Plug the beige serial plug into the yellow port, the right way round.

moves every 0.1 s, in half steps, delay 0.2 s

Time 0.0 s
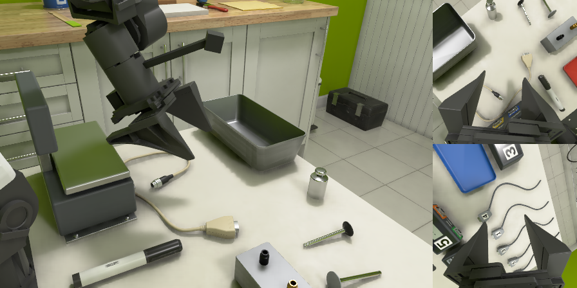C530 R583567226516593533592473529075 L498569365548587493473507404075

hold
L500508500510514500500
L500520497524538500500
L505522497542564500500
L509522499559586497496
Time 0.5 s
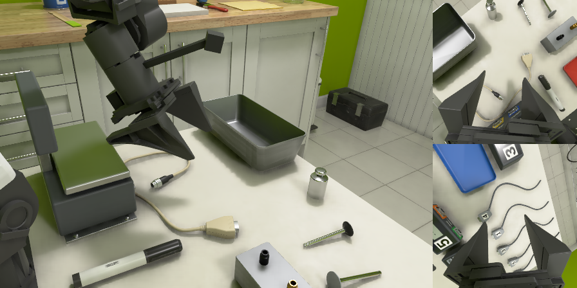C530 R583567226516593533592473529075 L498569364548587493470509405075

L512520499568600499500
L512518499572606498500
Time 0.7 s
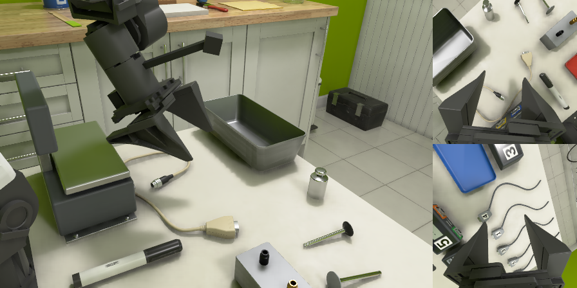C530 R583567226516593533592473529075 L498570364548588493461515409071

L512516499573608500500
L512516499573606500500
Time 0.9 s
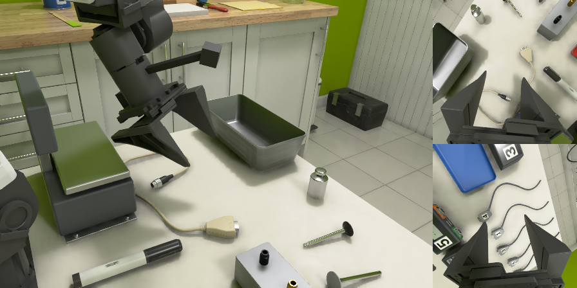C530 R583567226516593533592473529075 L498572362547588494443525422071

L512518499573606500500
L512518499572606501496
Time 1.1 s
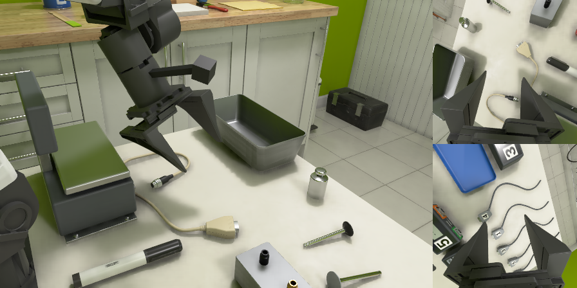C530 R583567226516593533592473529075 L499573361547588495427536442071

L514510502573604500500
L518496505577604497500
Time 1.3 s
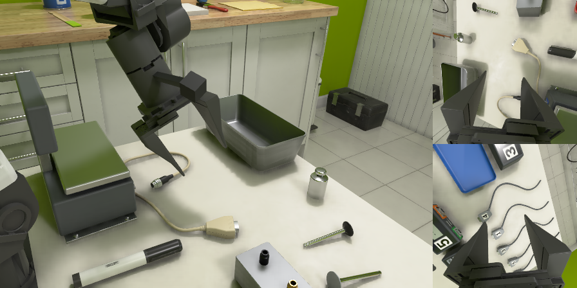C530 R583567226516593533592473529075 L500574359546589497416542466070

L514496502577604497500
L508506497573604500497
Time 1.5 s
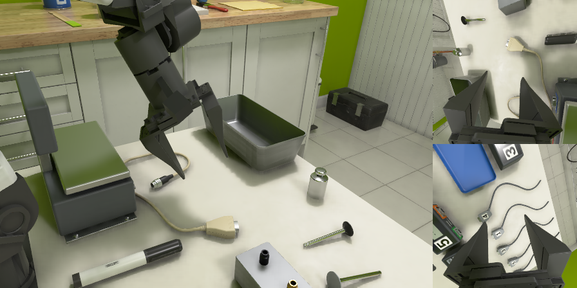C530 R583567226516593533592473529075 L500575357546589498411545492067

L507512495572604501500
L507512495570602502500
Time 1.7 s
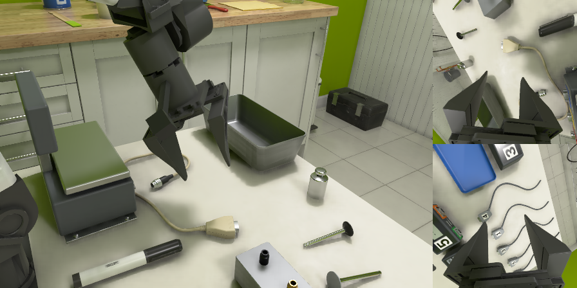C530 R583567226516593533592473529075 L501576355545589500413545519064

L509514496571602504500
L508514497569602505497
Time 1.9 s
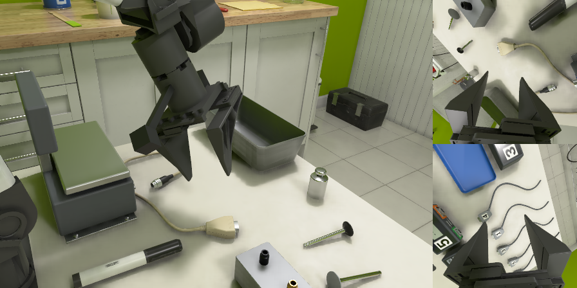C530 R583567226516593533592473529075 L502577353546589501420540545064

L508514494568600506500
L509512496567598504500
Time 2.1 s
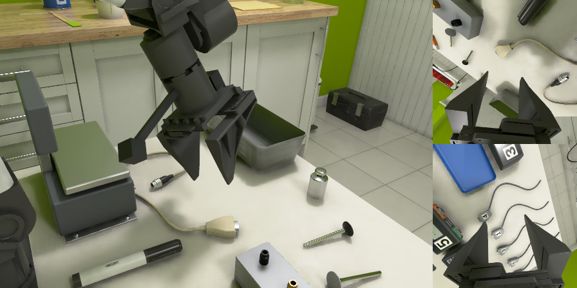C530 R583567226516593533592473529075 L504578351546589503437530572061

L510510493559590505500
L507508493551578503500
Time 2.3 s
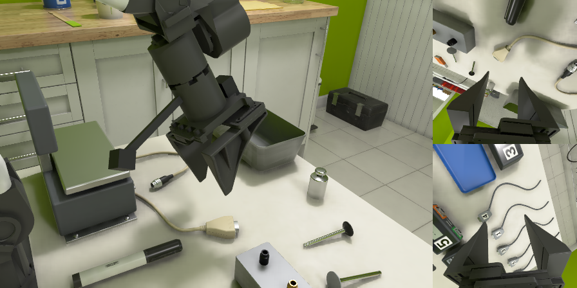C530 R583567226516593533592473529075 L504579349545589504456519588061

L507506495540558501500
L503504498530542501500
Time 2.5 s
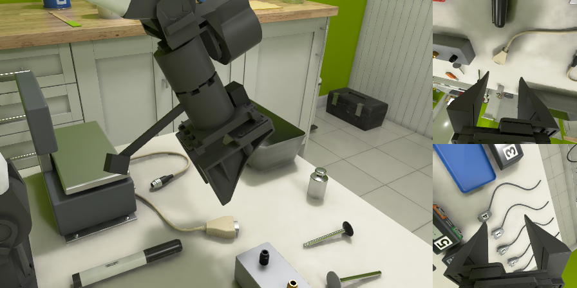C530 R583567226516593533592473529075 L505580347545589504474508596061

L503500500
L502498503
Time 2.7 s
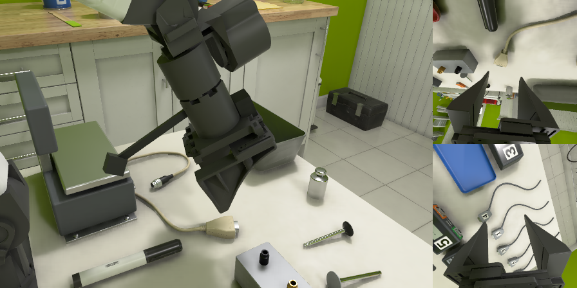C530 R583567226516593533592473529075 L505581346544590505486502599061

hold
L501496504509504496500
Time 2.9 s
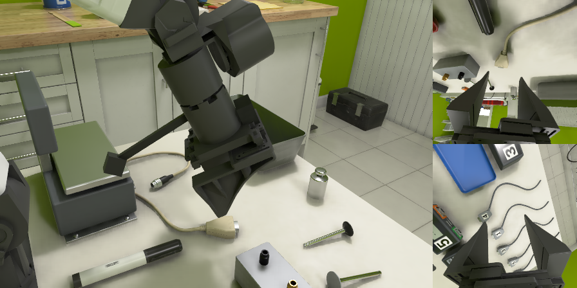C530 R583567226516593533592473529075 L505581346544590505490500599061

hold
hold
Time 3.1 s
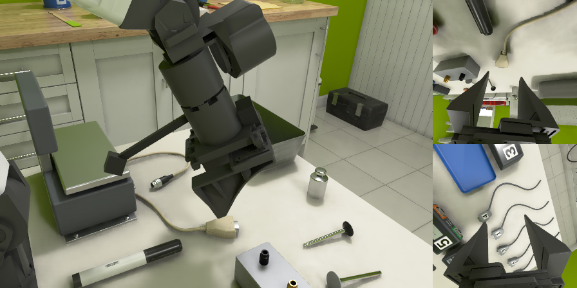C530 R583567226516593533592473529075 L506581346544590505491499600061

L519520496499498491495
L537542491494494487490
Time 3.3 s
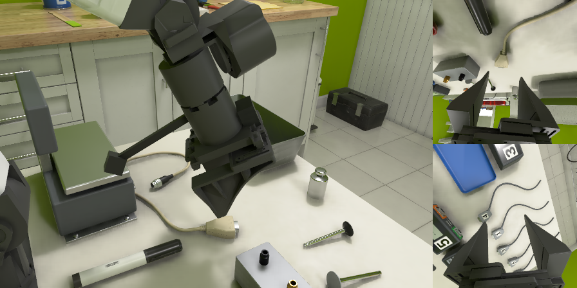C530 R583567226516593533592473529075 L505581346544590505491498600061

L541562486492494489500
L536574482490494492497
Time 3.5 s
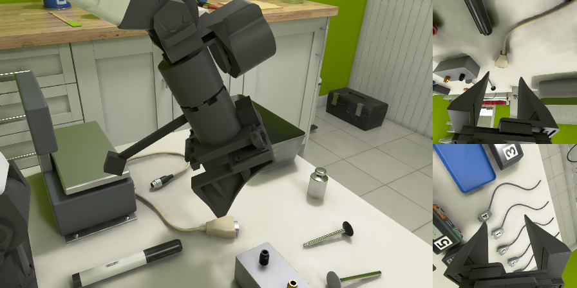C530 R583567226516593533592473529075 L506582346545589506491498600051

L521570485493496497500
L510554490496496501500
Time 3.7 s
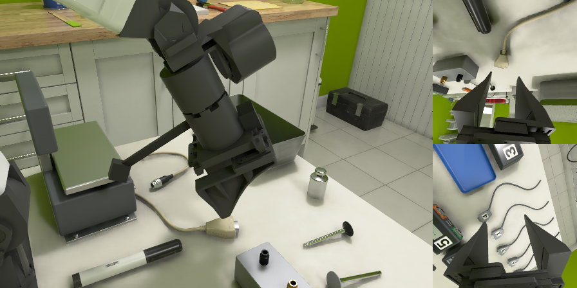C530 R583567226516593533592473529075 L508586345546588505489500599048

L505536494498498501500
L504524495498498501460
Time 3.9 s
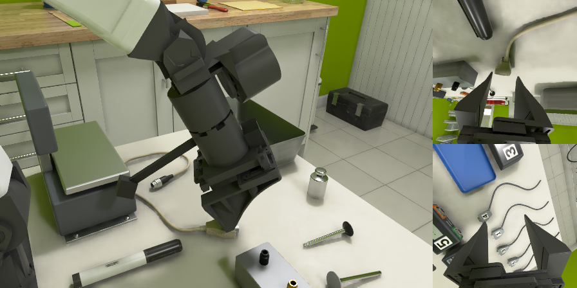C530 R583567226516593533592473529075 L509592344545589504488501599048

L501518494498498501460
L498516494498498501468
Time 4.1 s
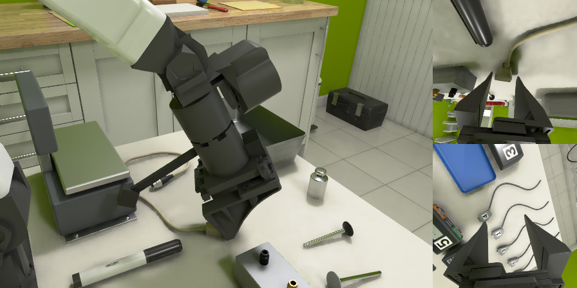C530 R583567226516593533592473529075 L509593345545589504488501599032

hold
L499514496498506501500
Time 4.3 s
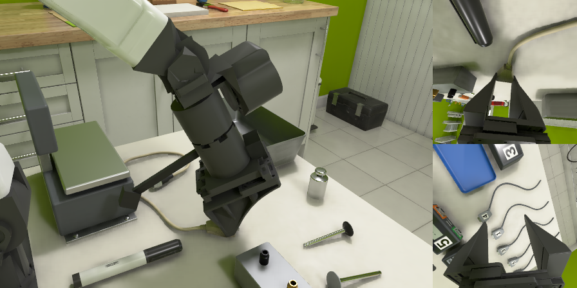C530 R583567226516593533592473529075 L509593345545589504488501599031

L500508497496544505500
L506498501496590508500
L511492512495630506500
L513486518495652503500
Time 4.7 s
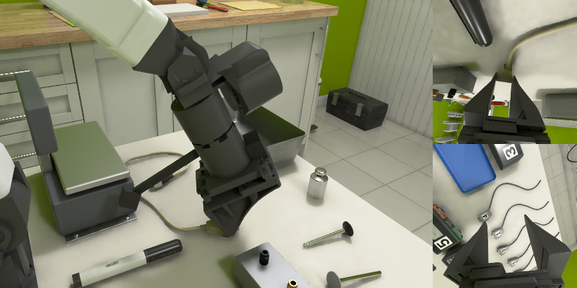C530 R583567226516593533592473529075 L509593345546589503493501600031

L499484516494662499500
L480486499495664496500
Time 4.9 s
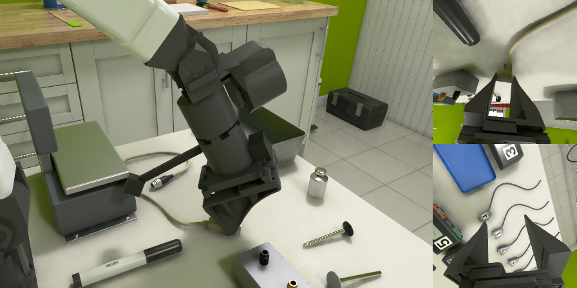C530 R583567226516593533592473529075 L511592348541591488526501597031

L459492480492660496500
L443498467489652495500
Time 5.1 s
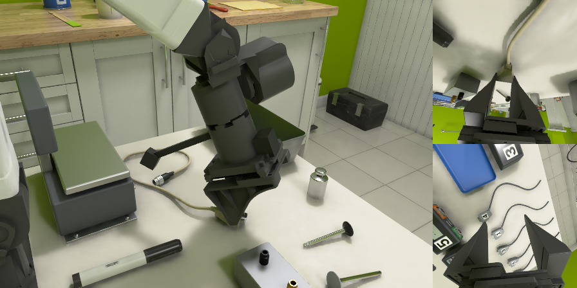C530 R583567226516593533592473529075 L512590351535591476557500582031

L444500466485630493500
L456500475483602493500
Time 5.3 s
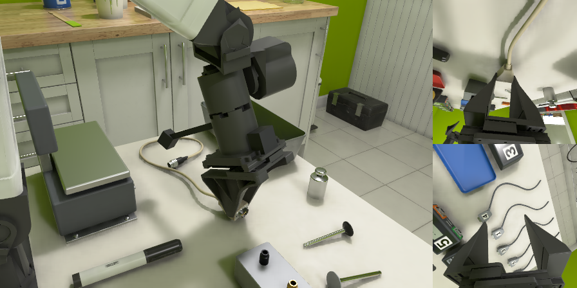C530 R583567226516593533592473529075 L509590350524591466581500558031

L478500489485564493500
L500498503493524493500
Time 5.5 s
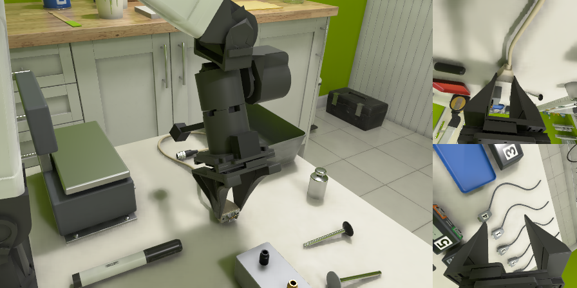C530 R583567226516593533592473529075 L505591348514590458594502535031

L522496521500470493500
L539492534505420489500
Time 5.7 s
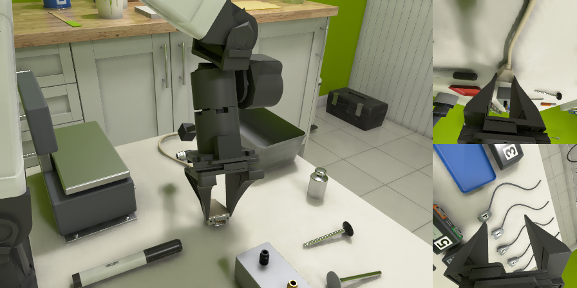C530 R583567226516593533592473529075 L503591348510589455597502524031

L546492544502384489500
L544492545498368487500
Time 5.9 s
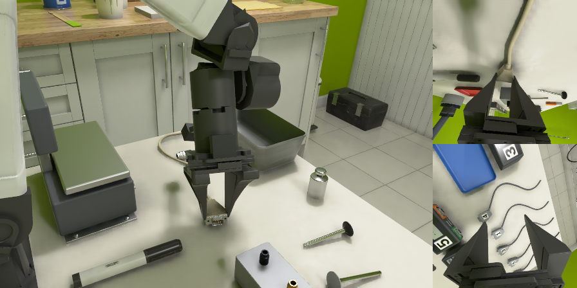C530 R583567226516593533592473529075 L504591349513589456595502532031

L535490539495384486500
L526490530492412486527
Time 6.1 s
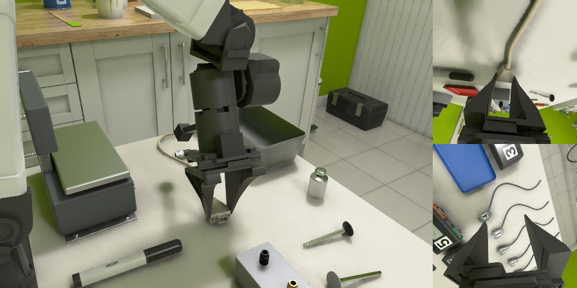C530 R583567226516593533592473529075 L505592351525590463583501556031

hold
L515490511495466489500
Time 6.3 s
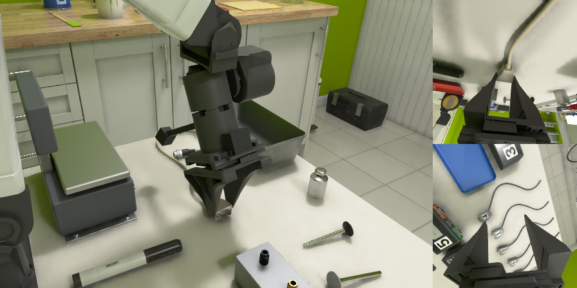C530 R583567226516593533592473529075 L507592354534589470567500575040

L511490505
L506488501499486496500
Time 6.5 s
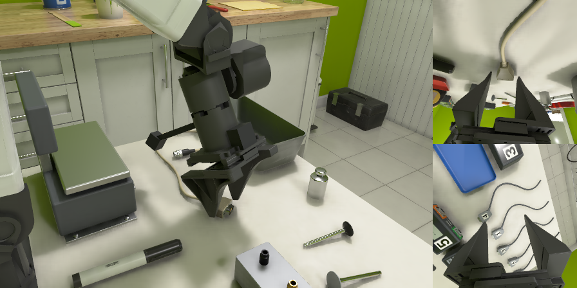C530 R583567226516593533592473529075 L507592355538588472560500580058

L492484499502478513500
L473476497505468535500
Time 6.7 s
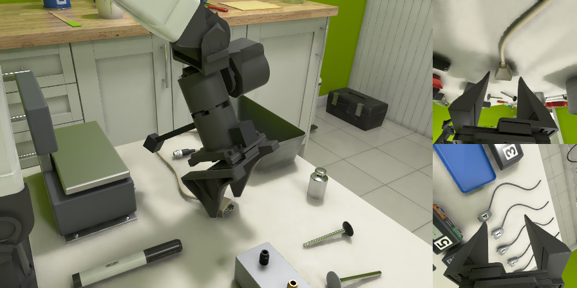C530 R583567226516593533592473529075 L508592356539588473557500582058

L457468498510456556500
L451458500515442570500
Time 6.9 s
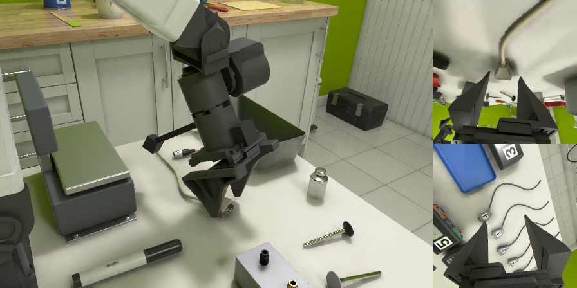C530 R583567226516593533592473529075 L507592355537589474553502585058

L464462498507412569500
L477476492497378566500
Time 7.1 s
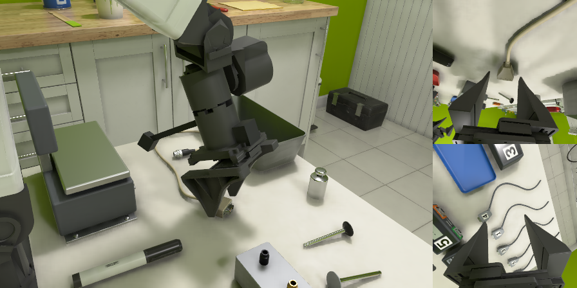C530 R583567226516593533592473529075 L506589355532592478548504588058

L485486493490350556500
L496490498491334546500
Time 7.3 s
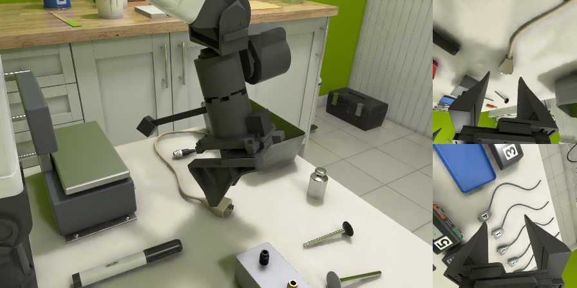C530 R583567226516593533592473529075 L506586355523596485533507594058

L504492499492328537500
L510494503490326531500
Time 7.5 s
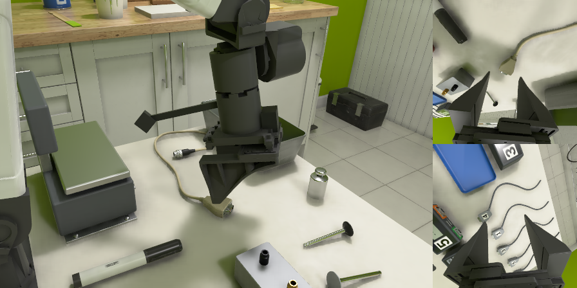C530 R583567226516593533592473529075 L506585355516598488501512599058

L509492506489322522500
L510490510489322515500
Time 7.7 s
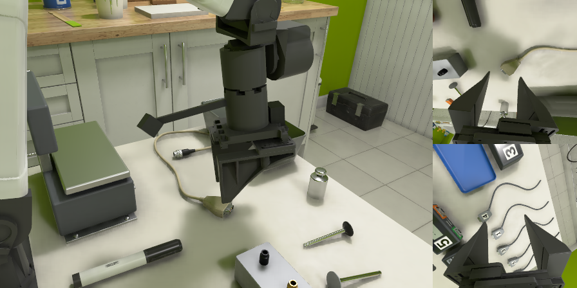C530 R583567226516593533592473529075 L507584355512599491456513589058

L514492512488320511500
L515494514489320508500
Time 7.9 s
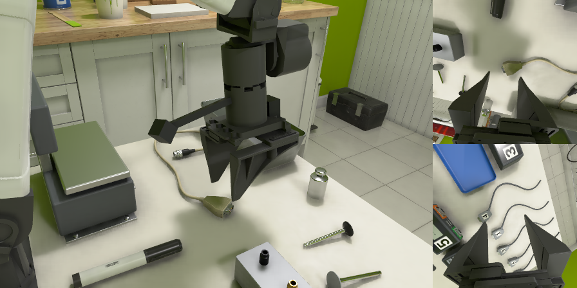C530 R583567226516593533592473529075 L507584355511599493432513573058

L515496511485322506500
L518492512483322504500
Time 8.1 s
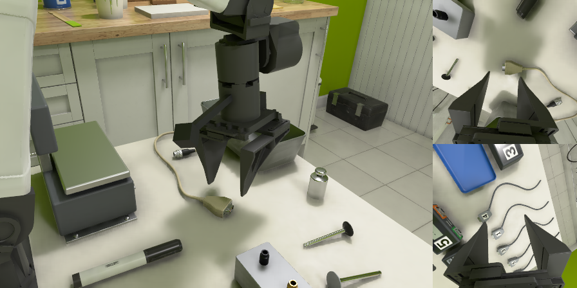C530 R583567226516593533592473529075 L508584356511599493410513541058

L519490516485324503500
L517490517485328503500
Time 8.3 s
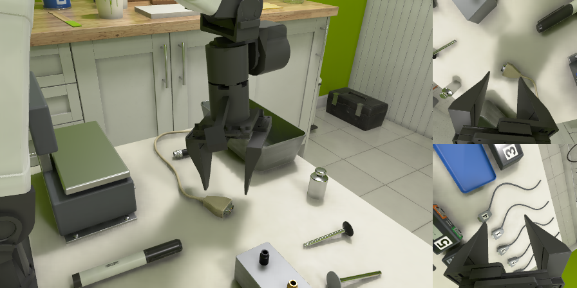C530 R583567226516593533592473529075 L508584355510599493401510504058

L514492512487348502500
L510492508490372502500
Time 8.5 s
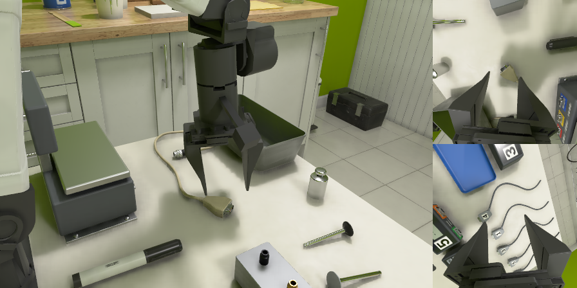C530 R583567226516593533592473529075 L508584355510599493410507458058

L507494507493404500500
L505494504497434500500
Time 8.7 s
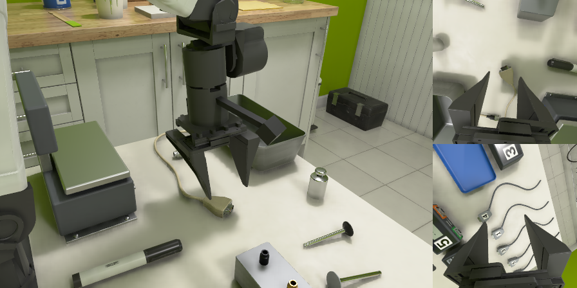C530 R583567226516593533592473529075 L508584355510599493427503432058

L505494504500462497500
L504494502502480496500
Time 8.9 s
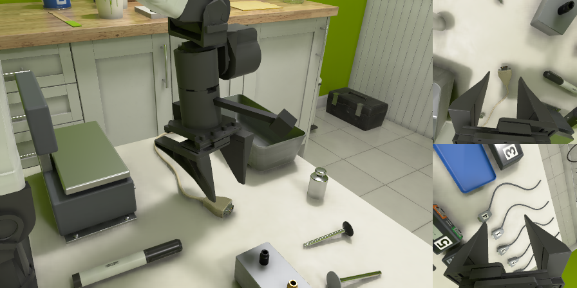C530 R583567226516593533592473529075 L508584355510599493438501422058

hold
hold
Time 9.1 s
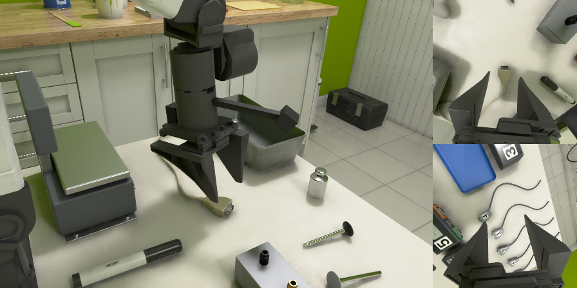C530 R583567226516593533592473529075 L508584355510599493445500416058

hold
L505504511511488495497
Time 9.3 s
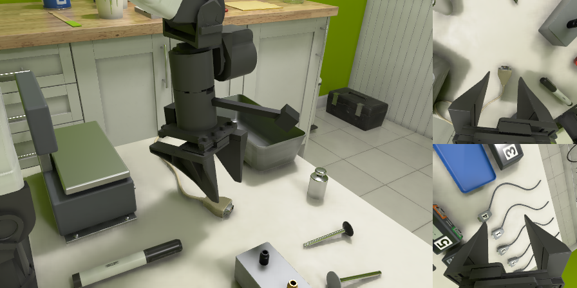C530 R583567226516593533592473529075 L508584355510599493447500415058

L504520519517480496491
L499546516513478501500
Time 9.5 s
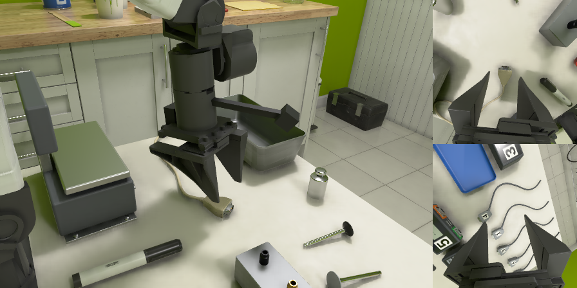C530 R583567226516593533592473529075 L508584356511599493447500415057

L494566509509482506497
L493562505505488507500
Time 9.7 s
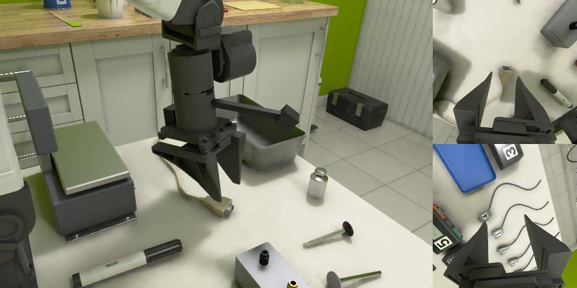C530 R583567226516593533592473529075 L508586356511599495450501413049

L494556502502494506500
L494544499
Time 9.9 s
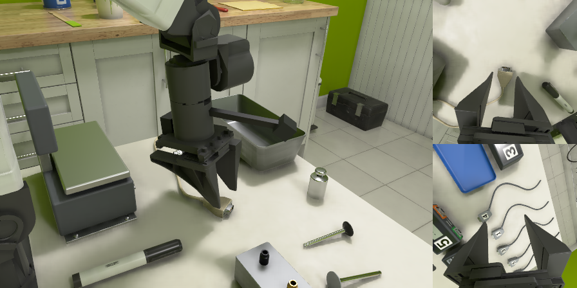C530 R583567226516593533592473529075 L507590356510599496454501411046

L494530499502498506460
L496520501502498503460
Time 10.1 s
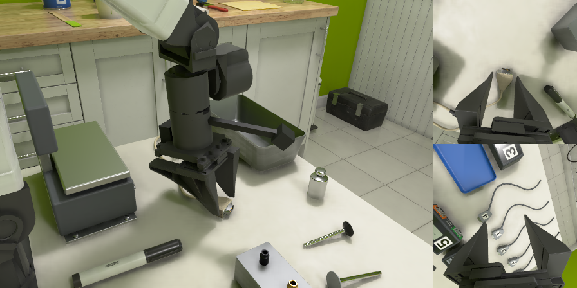C530 R583567226516593533592473529075 L506593356509600496454500411046

L496516501502498503490
L496516501501498504490
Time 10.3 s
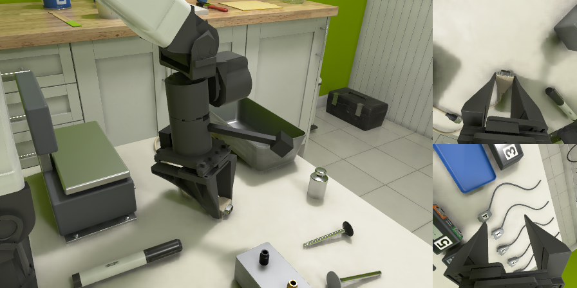C530 R583567226516593533592473529075 L506594356509600496454500411031

L493510500503504505490
L480478497505532507500
L463446496506568508500
L450438498502600510500
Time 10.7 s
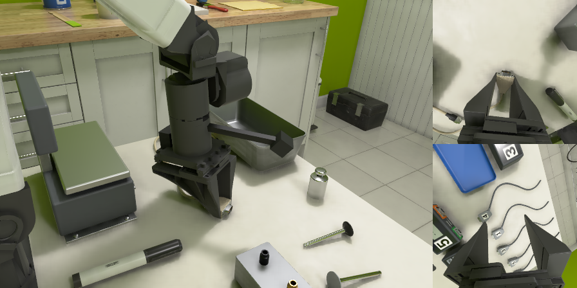C530 R583567226516593533592473529075 L506594356509600496454500411031

L446440511501622512500
L442456521501630509500
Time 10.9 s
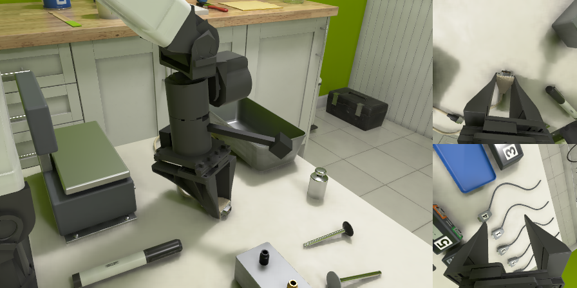C530 R583567226516593533592473529075 L504591355506600495439500420031

L437480522499632513500
L435496522498632514500
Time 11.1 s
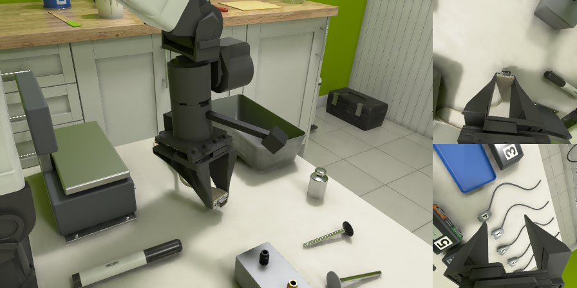C530 R583567226516593533592473529075 L503586357506600496426502433031

L435500526496630512500
L441498534497630510500
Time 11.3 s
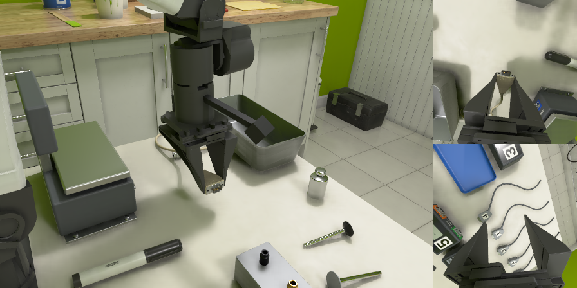C530 R583567226516593533592473529075 L500585358503600495410501456031

L443496540496630508500
L443498548493630507500
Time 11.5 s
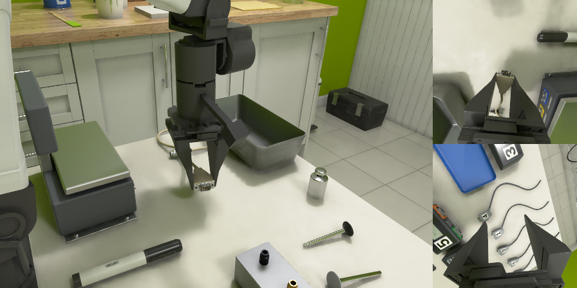C530 R583567226516593533592473529075 L497585360500600494402499483031

L439498555493630507500
L432498570491626509500
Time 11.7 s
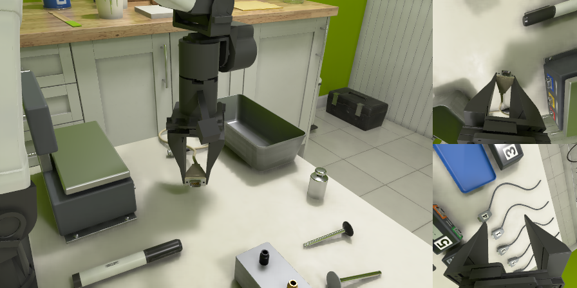C530 R583567226516593533592473529075 L494584362497600494401498517031

L426500582490618507500
L423500596490606507500
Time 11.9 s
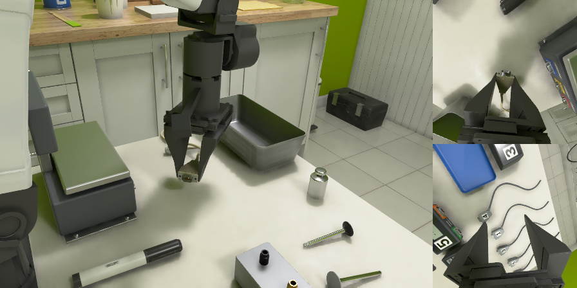C530 R583567226516593533592473529075 L490584366495600493409498542031

L424502600493594505500
L426502589500580503500
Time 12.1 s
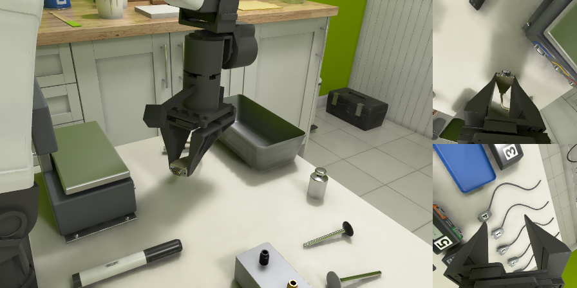C530 R583567226516593533592473529075 L486584371493599493422499562031

L430502571506566501500
L441504544507546500500
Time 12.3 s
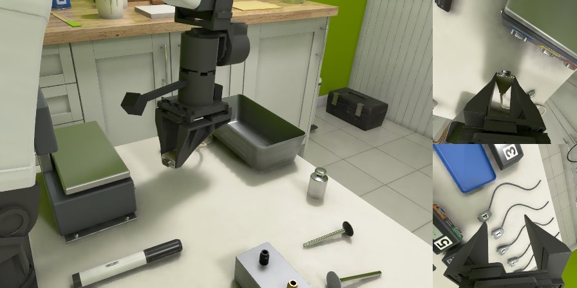C530 R583567226516593533592473529075 L482585376492599493431499572031

L453508521
L463506504507518500500
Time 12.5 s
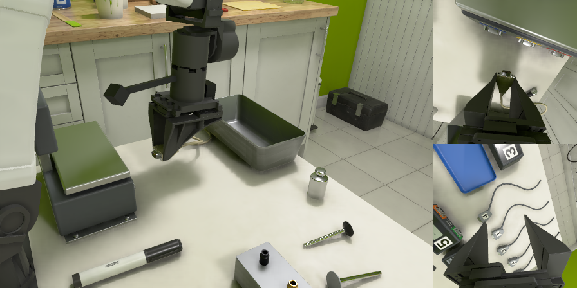C530 R583567226516593533592473529075 L477585381491599494441500581031

L475498503
L484492509510506498500
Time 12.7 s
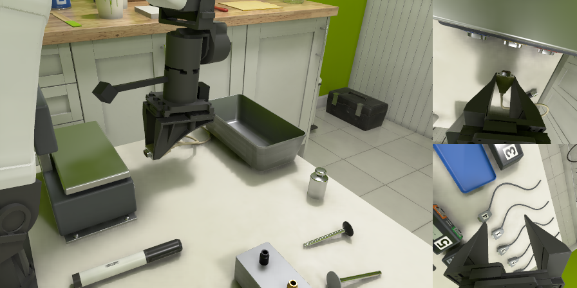C530 R583567226516593533592473529075 L474587381490599493446500584031

L488492511
hold
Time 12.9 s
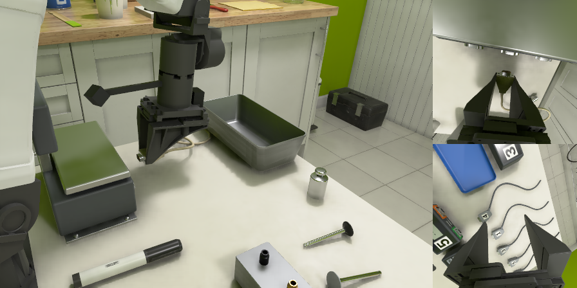C530 R583567226516593533592473529075 L472587380489599493448500585031

hold
hold
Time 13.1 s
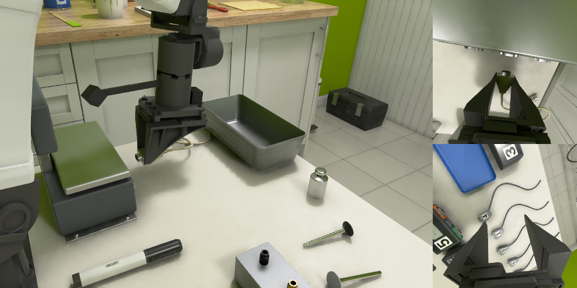C530 R583567226516593533592473529075 L472587380490599493448500585031

hold
L488492511512504496500
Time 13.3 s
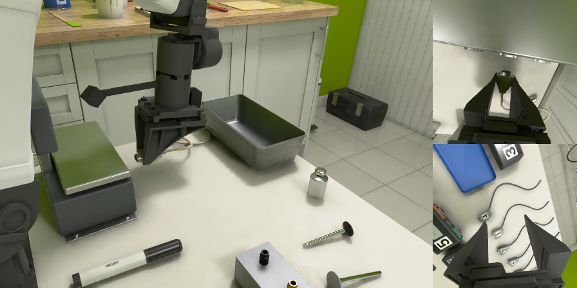C530 R583567226516593533592473529075 L472587380490599493448500585031

L480496507514504495500
L471496501
L467498499
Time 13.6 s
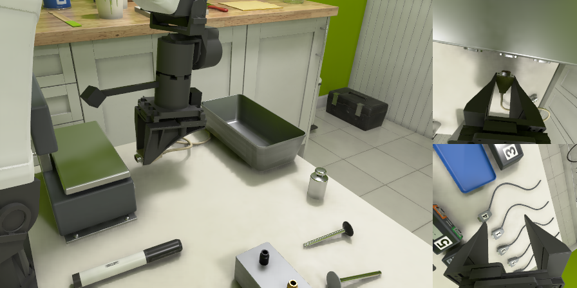C530 R583567226516593533592473529075 L471587379490599494448500586031

L474496501
L482496505
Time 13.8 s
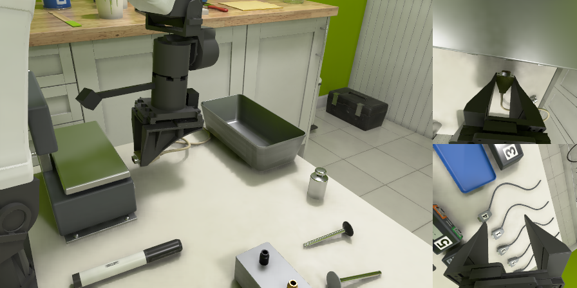C530 R583567226516593533592473529075 L469587378491599495448500586031

hold
hold
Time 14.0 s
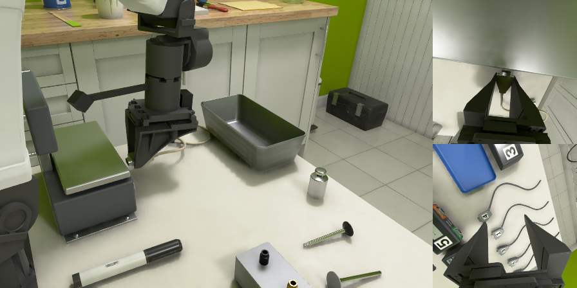C530 R583567226516593533592473529075 L467588377491599495448500586031

hold
L492494510
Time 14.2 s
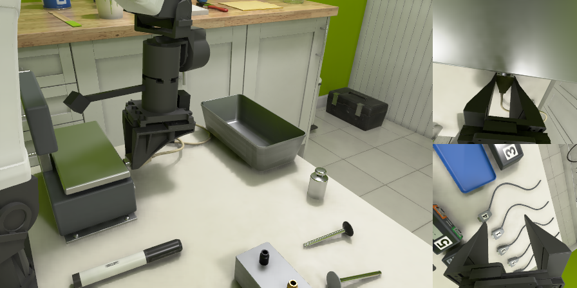C530 R583567226516593533592473529075 L467588377491600496449499586031

hold
hold
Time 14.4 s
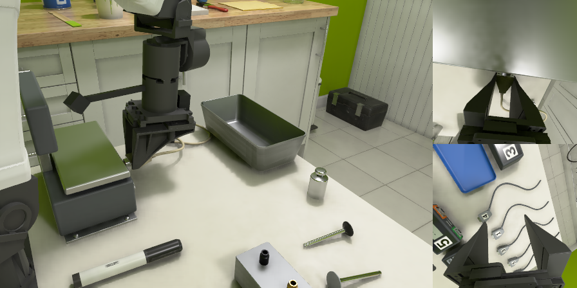C530 R583567226516593533592473529075 L467588377491600496449499586031

L490494510
L487494506510504500500
L485496506
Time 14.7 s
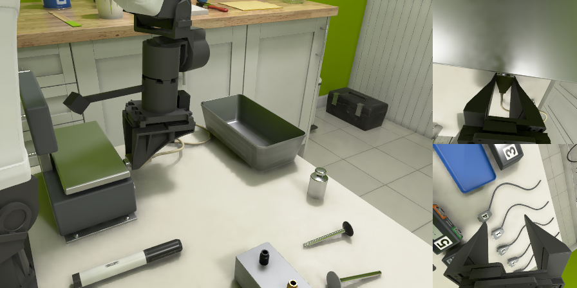C530 R583567226516593533592473529075 L467588377491600496449499586031

L481494501
L471492491505502507500
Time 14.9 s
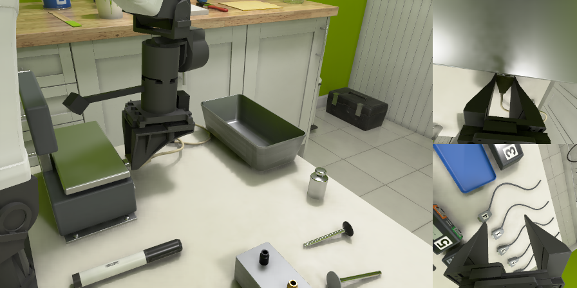C530 R583567226516593533592473529075 L467588377491600496449499586031

L459490477496500512500
L442486455484500523500
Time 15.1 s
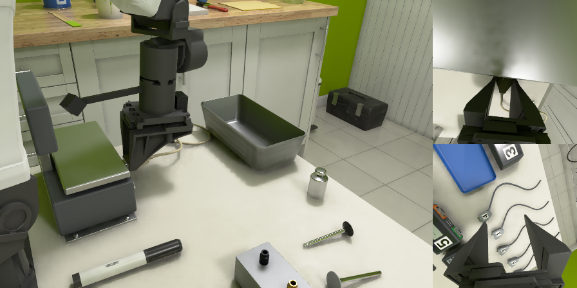C530 R583567226516593533592473529075 L466588376492600497449498586031

L427482439477498531500
L424480434476500532500
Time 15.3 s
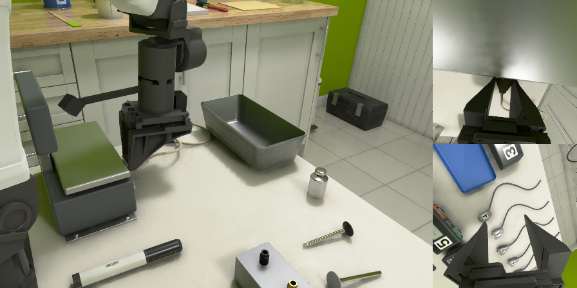C530 R583567226516593533592473529075 L466588376491600497449498586031

hold
L428480436475500530500
hold
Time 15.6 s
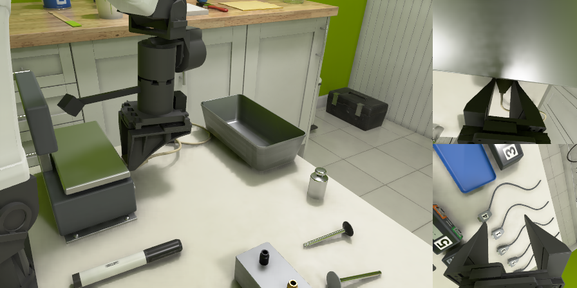C530 R583567226516593533592473529075 L465588376491600497449498586031

hold
L399474427468502545500
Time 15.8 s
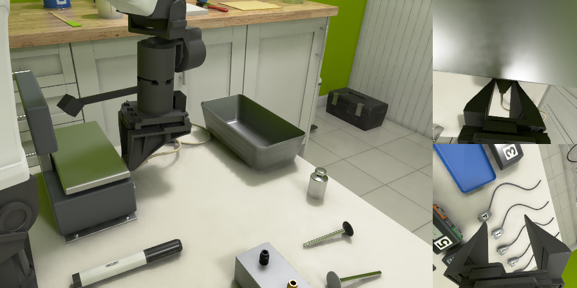C530 R583567226516593533592473529075 L465588376490599497449498586031

L371466414463504558500
L344454404455508571500
L320442394448510586500
L299428385440514596500
L278412375432520609500
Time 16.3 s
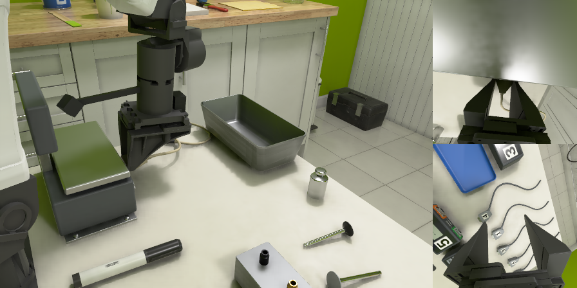C530 R583567226516593533592473529075 L464588376489599497449497586031

L260392371426524621500
L244376365420530630500
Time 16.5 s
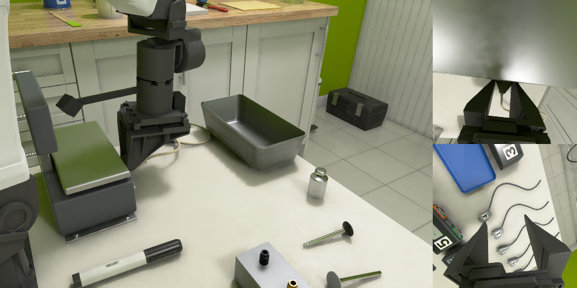C530 R583567226516593533592473529075 L463588375488599496449497586031

L245374367419530628500
hold
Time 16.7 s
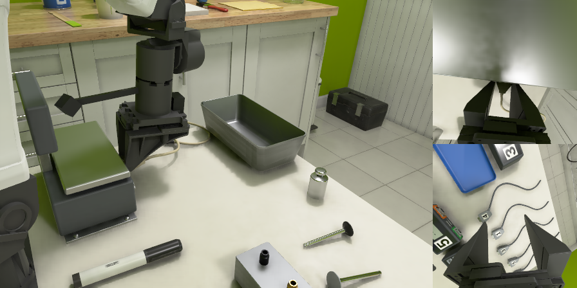C530 R583567226516593533592473529075 L466588375491600497449498586031

L247374367419530628500
L251376369419530625500
L267392378428526617500
L287410388437522605500
L310426401445518592500
L331442413454514581500
L356456428465512569500
L378468442473508556500
L406478456481506543500
L432486472487504531500
L458492488495504518500
L486496505503502505500
L514496524511502492500
L539494538518502480500
L543494541519502479500
L543494541
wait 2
L518494519510500490500
L502494503503500498519
L499496498500500500500
hold
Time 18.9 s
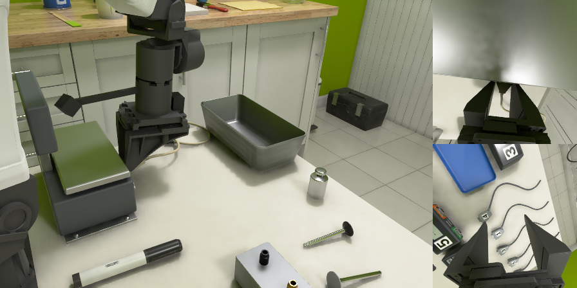C530 R583567226516593533592473529075 L465588375491600497449498586036

hold
L502492499
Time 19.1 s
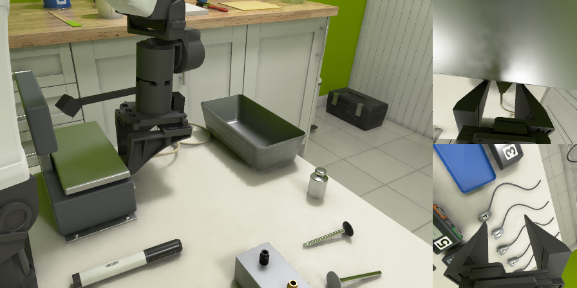C530 R583567226516593533592473529075 L465588375490599497449498586050

L507480503
L513462505
L529434509504500495500
L544412511508500490500
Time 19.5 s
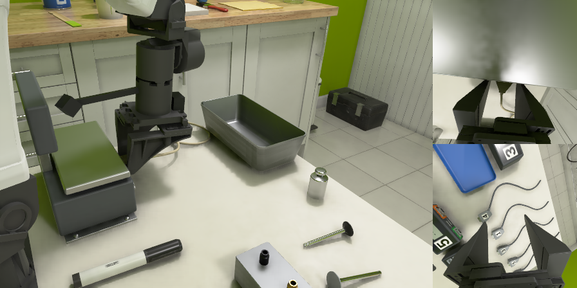C530 R583567226516593533592473529075 L465587375490599496449498586050

L564406497512500479500
L575408479517500468500
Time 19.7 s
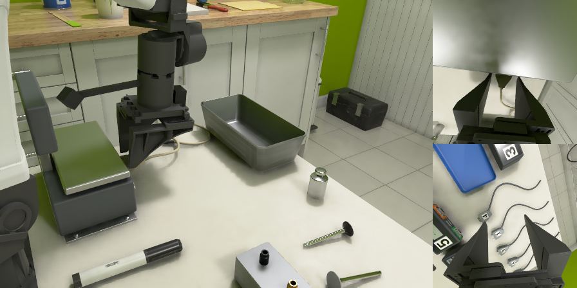C530 R583567226516593533592473529075 L469581378492600500450497587050

L584412463520498459500
L588416458523496452500
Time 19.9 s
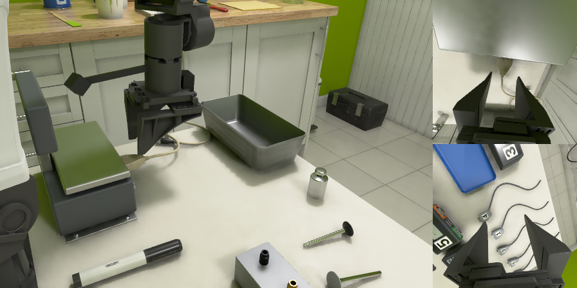C530 R583567226516593533592473529075 L474576377498600504451495587050

L593420462525496448500
L593426466524494447500
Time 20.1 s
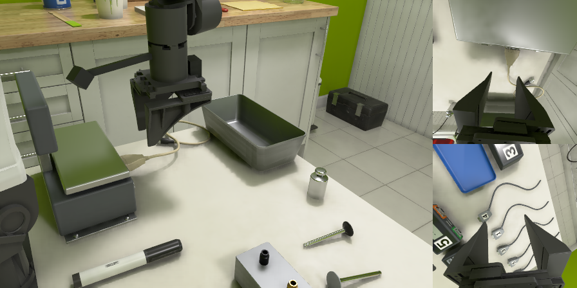C530 R583567226516593533592473529075 L479570374508599510451495587050

L589436474523494449500
L581448480519494455500
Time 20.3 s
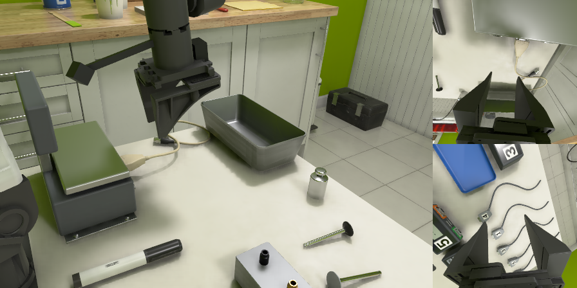C530 R583567226516593533592473529075 L483566373516598515451495587050

L565464484514496464500
L548478488508496473500
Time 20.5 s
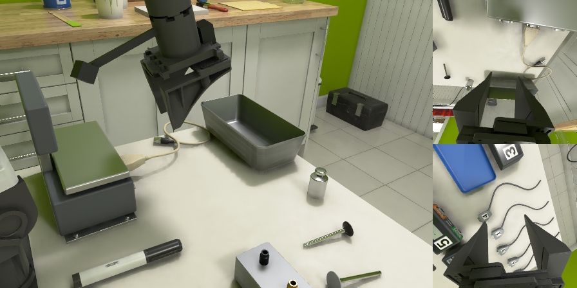C530 R583567226516593533592473529075 L490561371528594522450495587050

L533488491
L523492494502496486500
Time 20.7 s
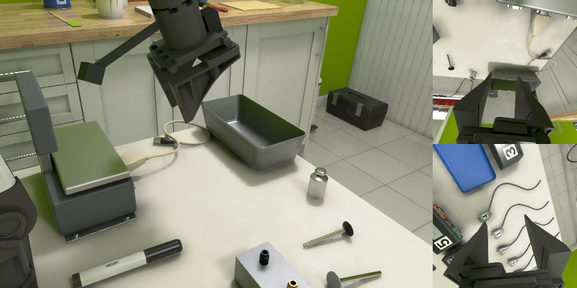C530 R583567226516593533592473529075 L493559370532592524449496586050

L515494494502498489500
hold
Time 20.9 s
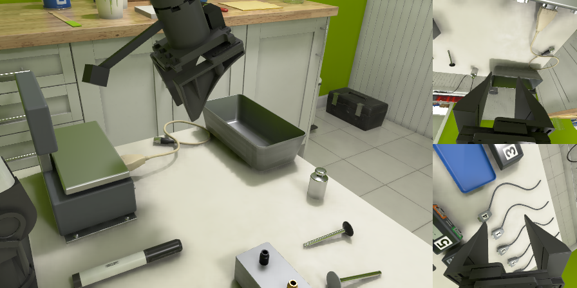C530 R583567226516593533592473529075 L494559371533591524449496586050

hold
hold
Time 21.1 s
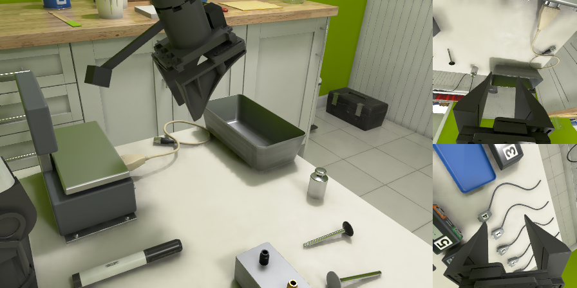C530 R583567226516593533592473529075 L494559371534591525448496586050

hold
hold
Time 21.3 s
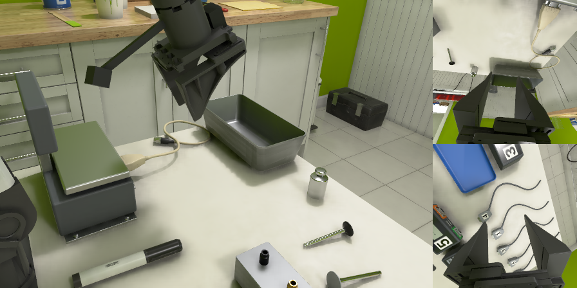C530 R583567226516593533592473529075 L494559371534591525448496586050

hold
hold
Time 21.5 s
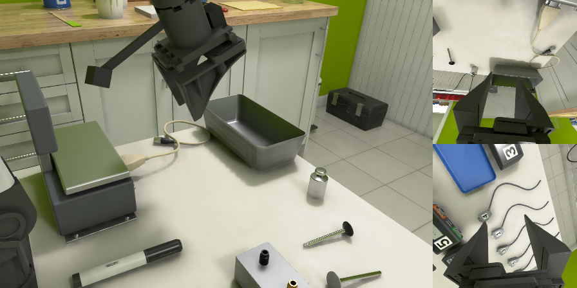C530 R583567226516593533592473529075 L494559371534591525448496586050

hold
hold
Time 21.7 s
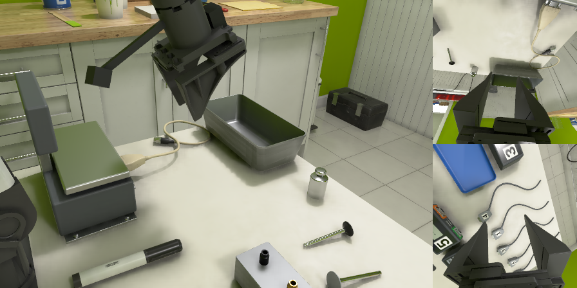C530 R583567226516593533592473529075 L494559371534591525448496586050

done
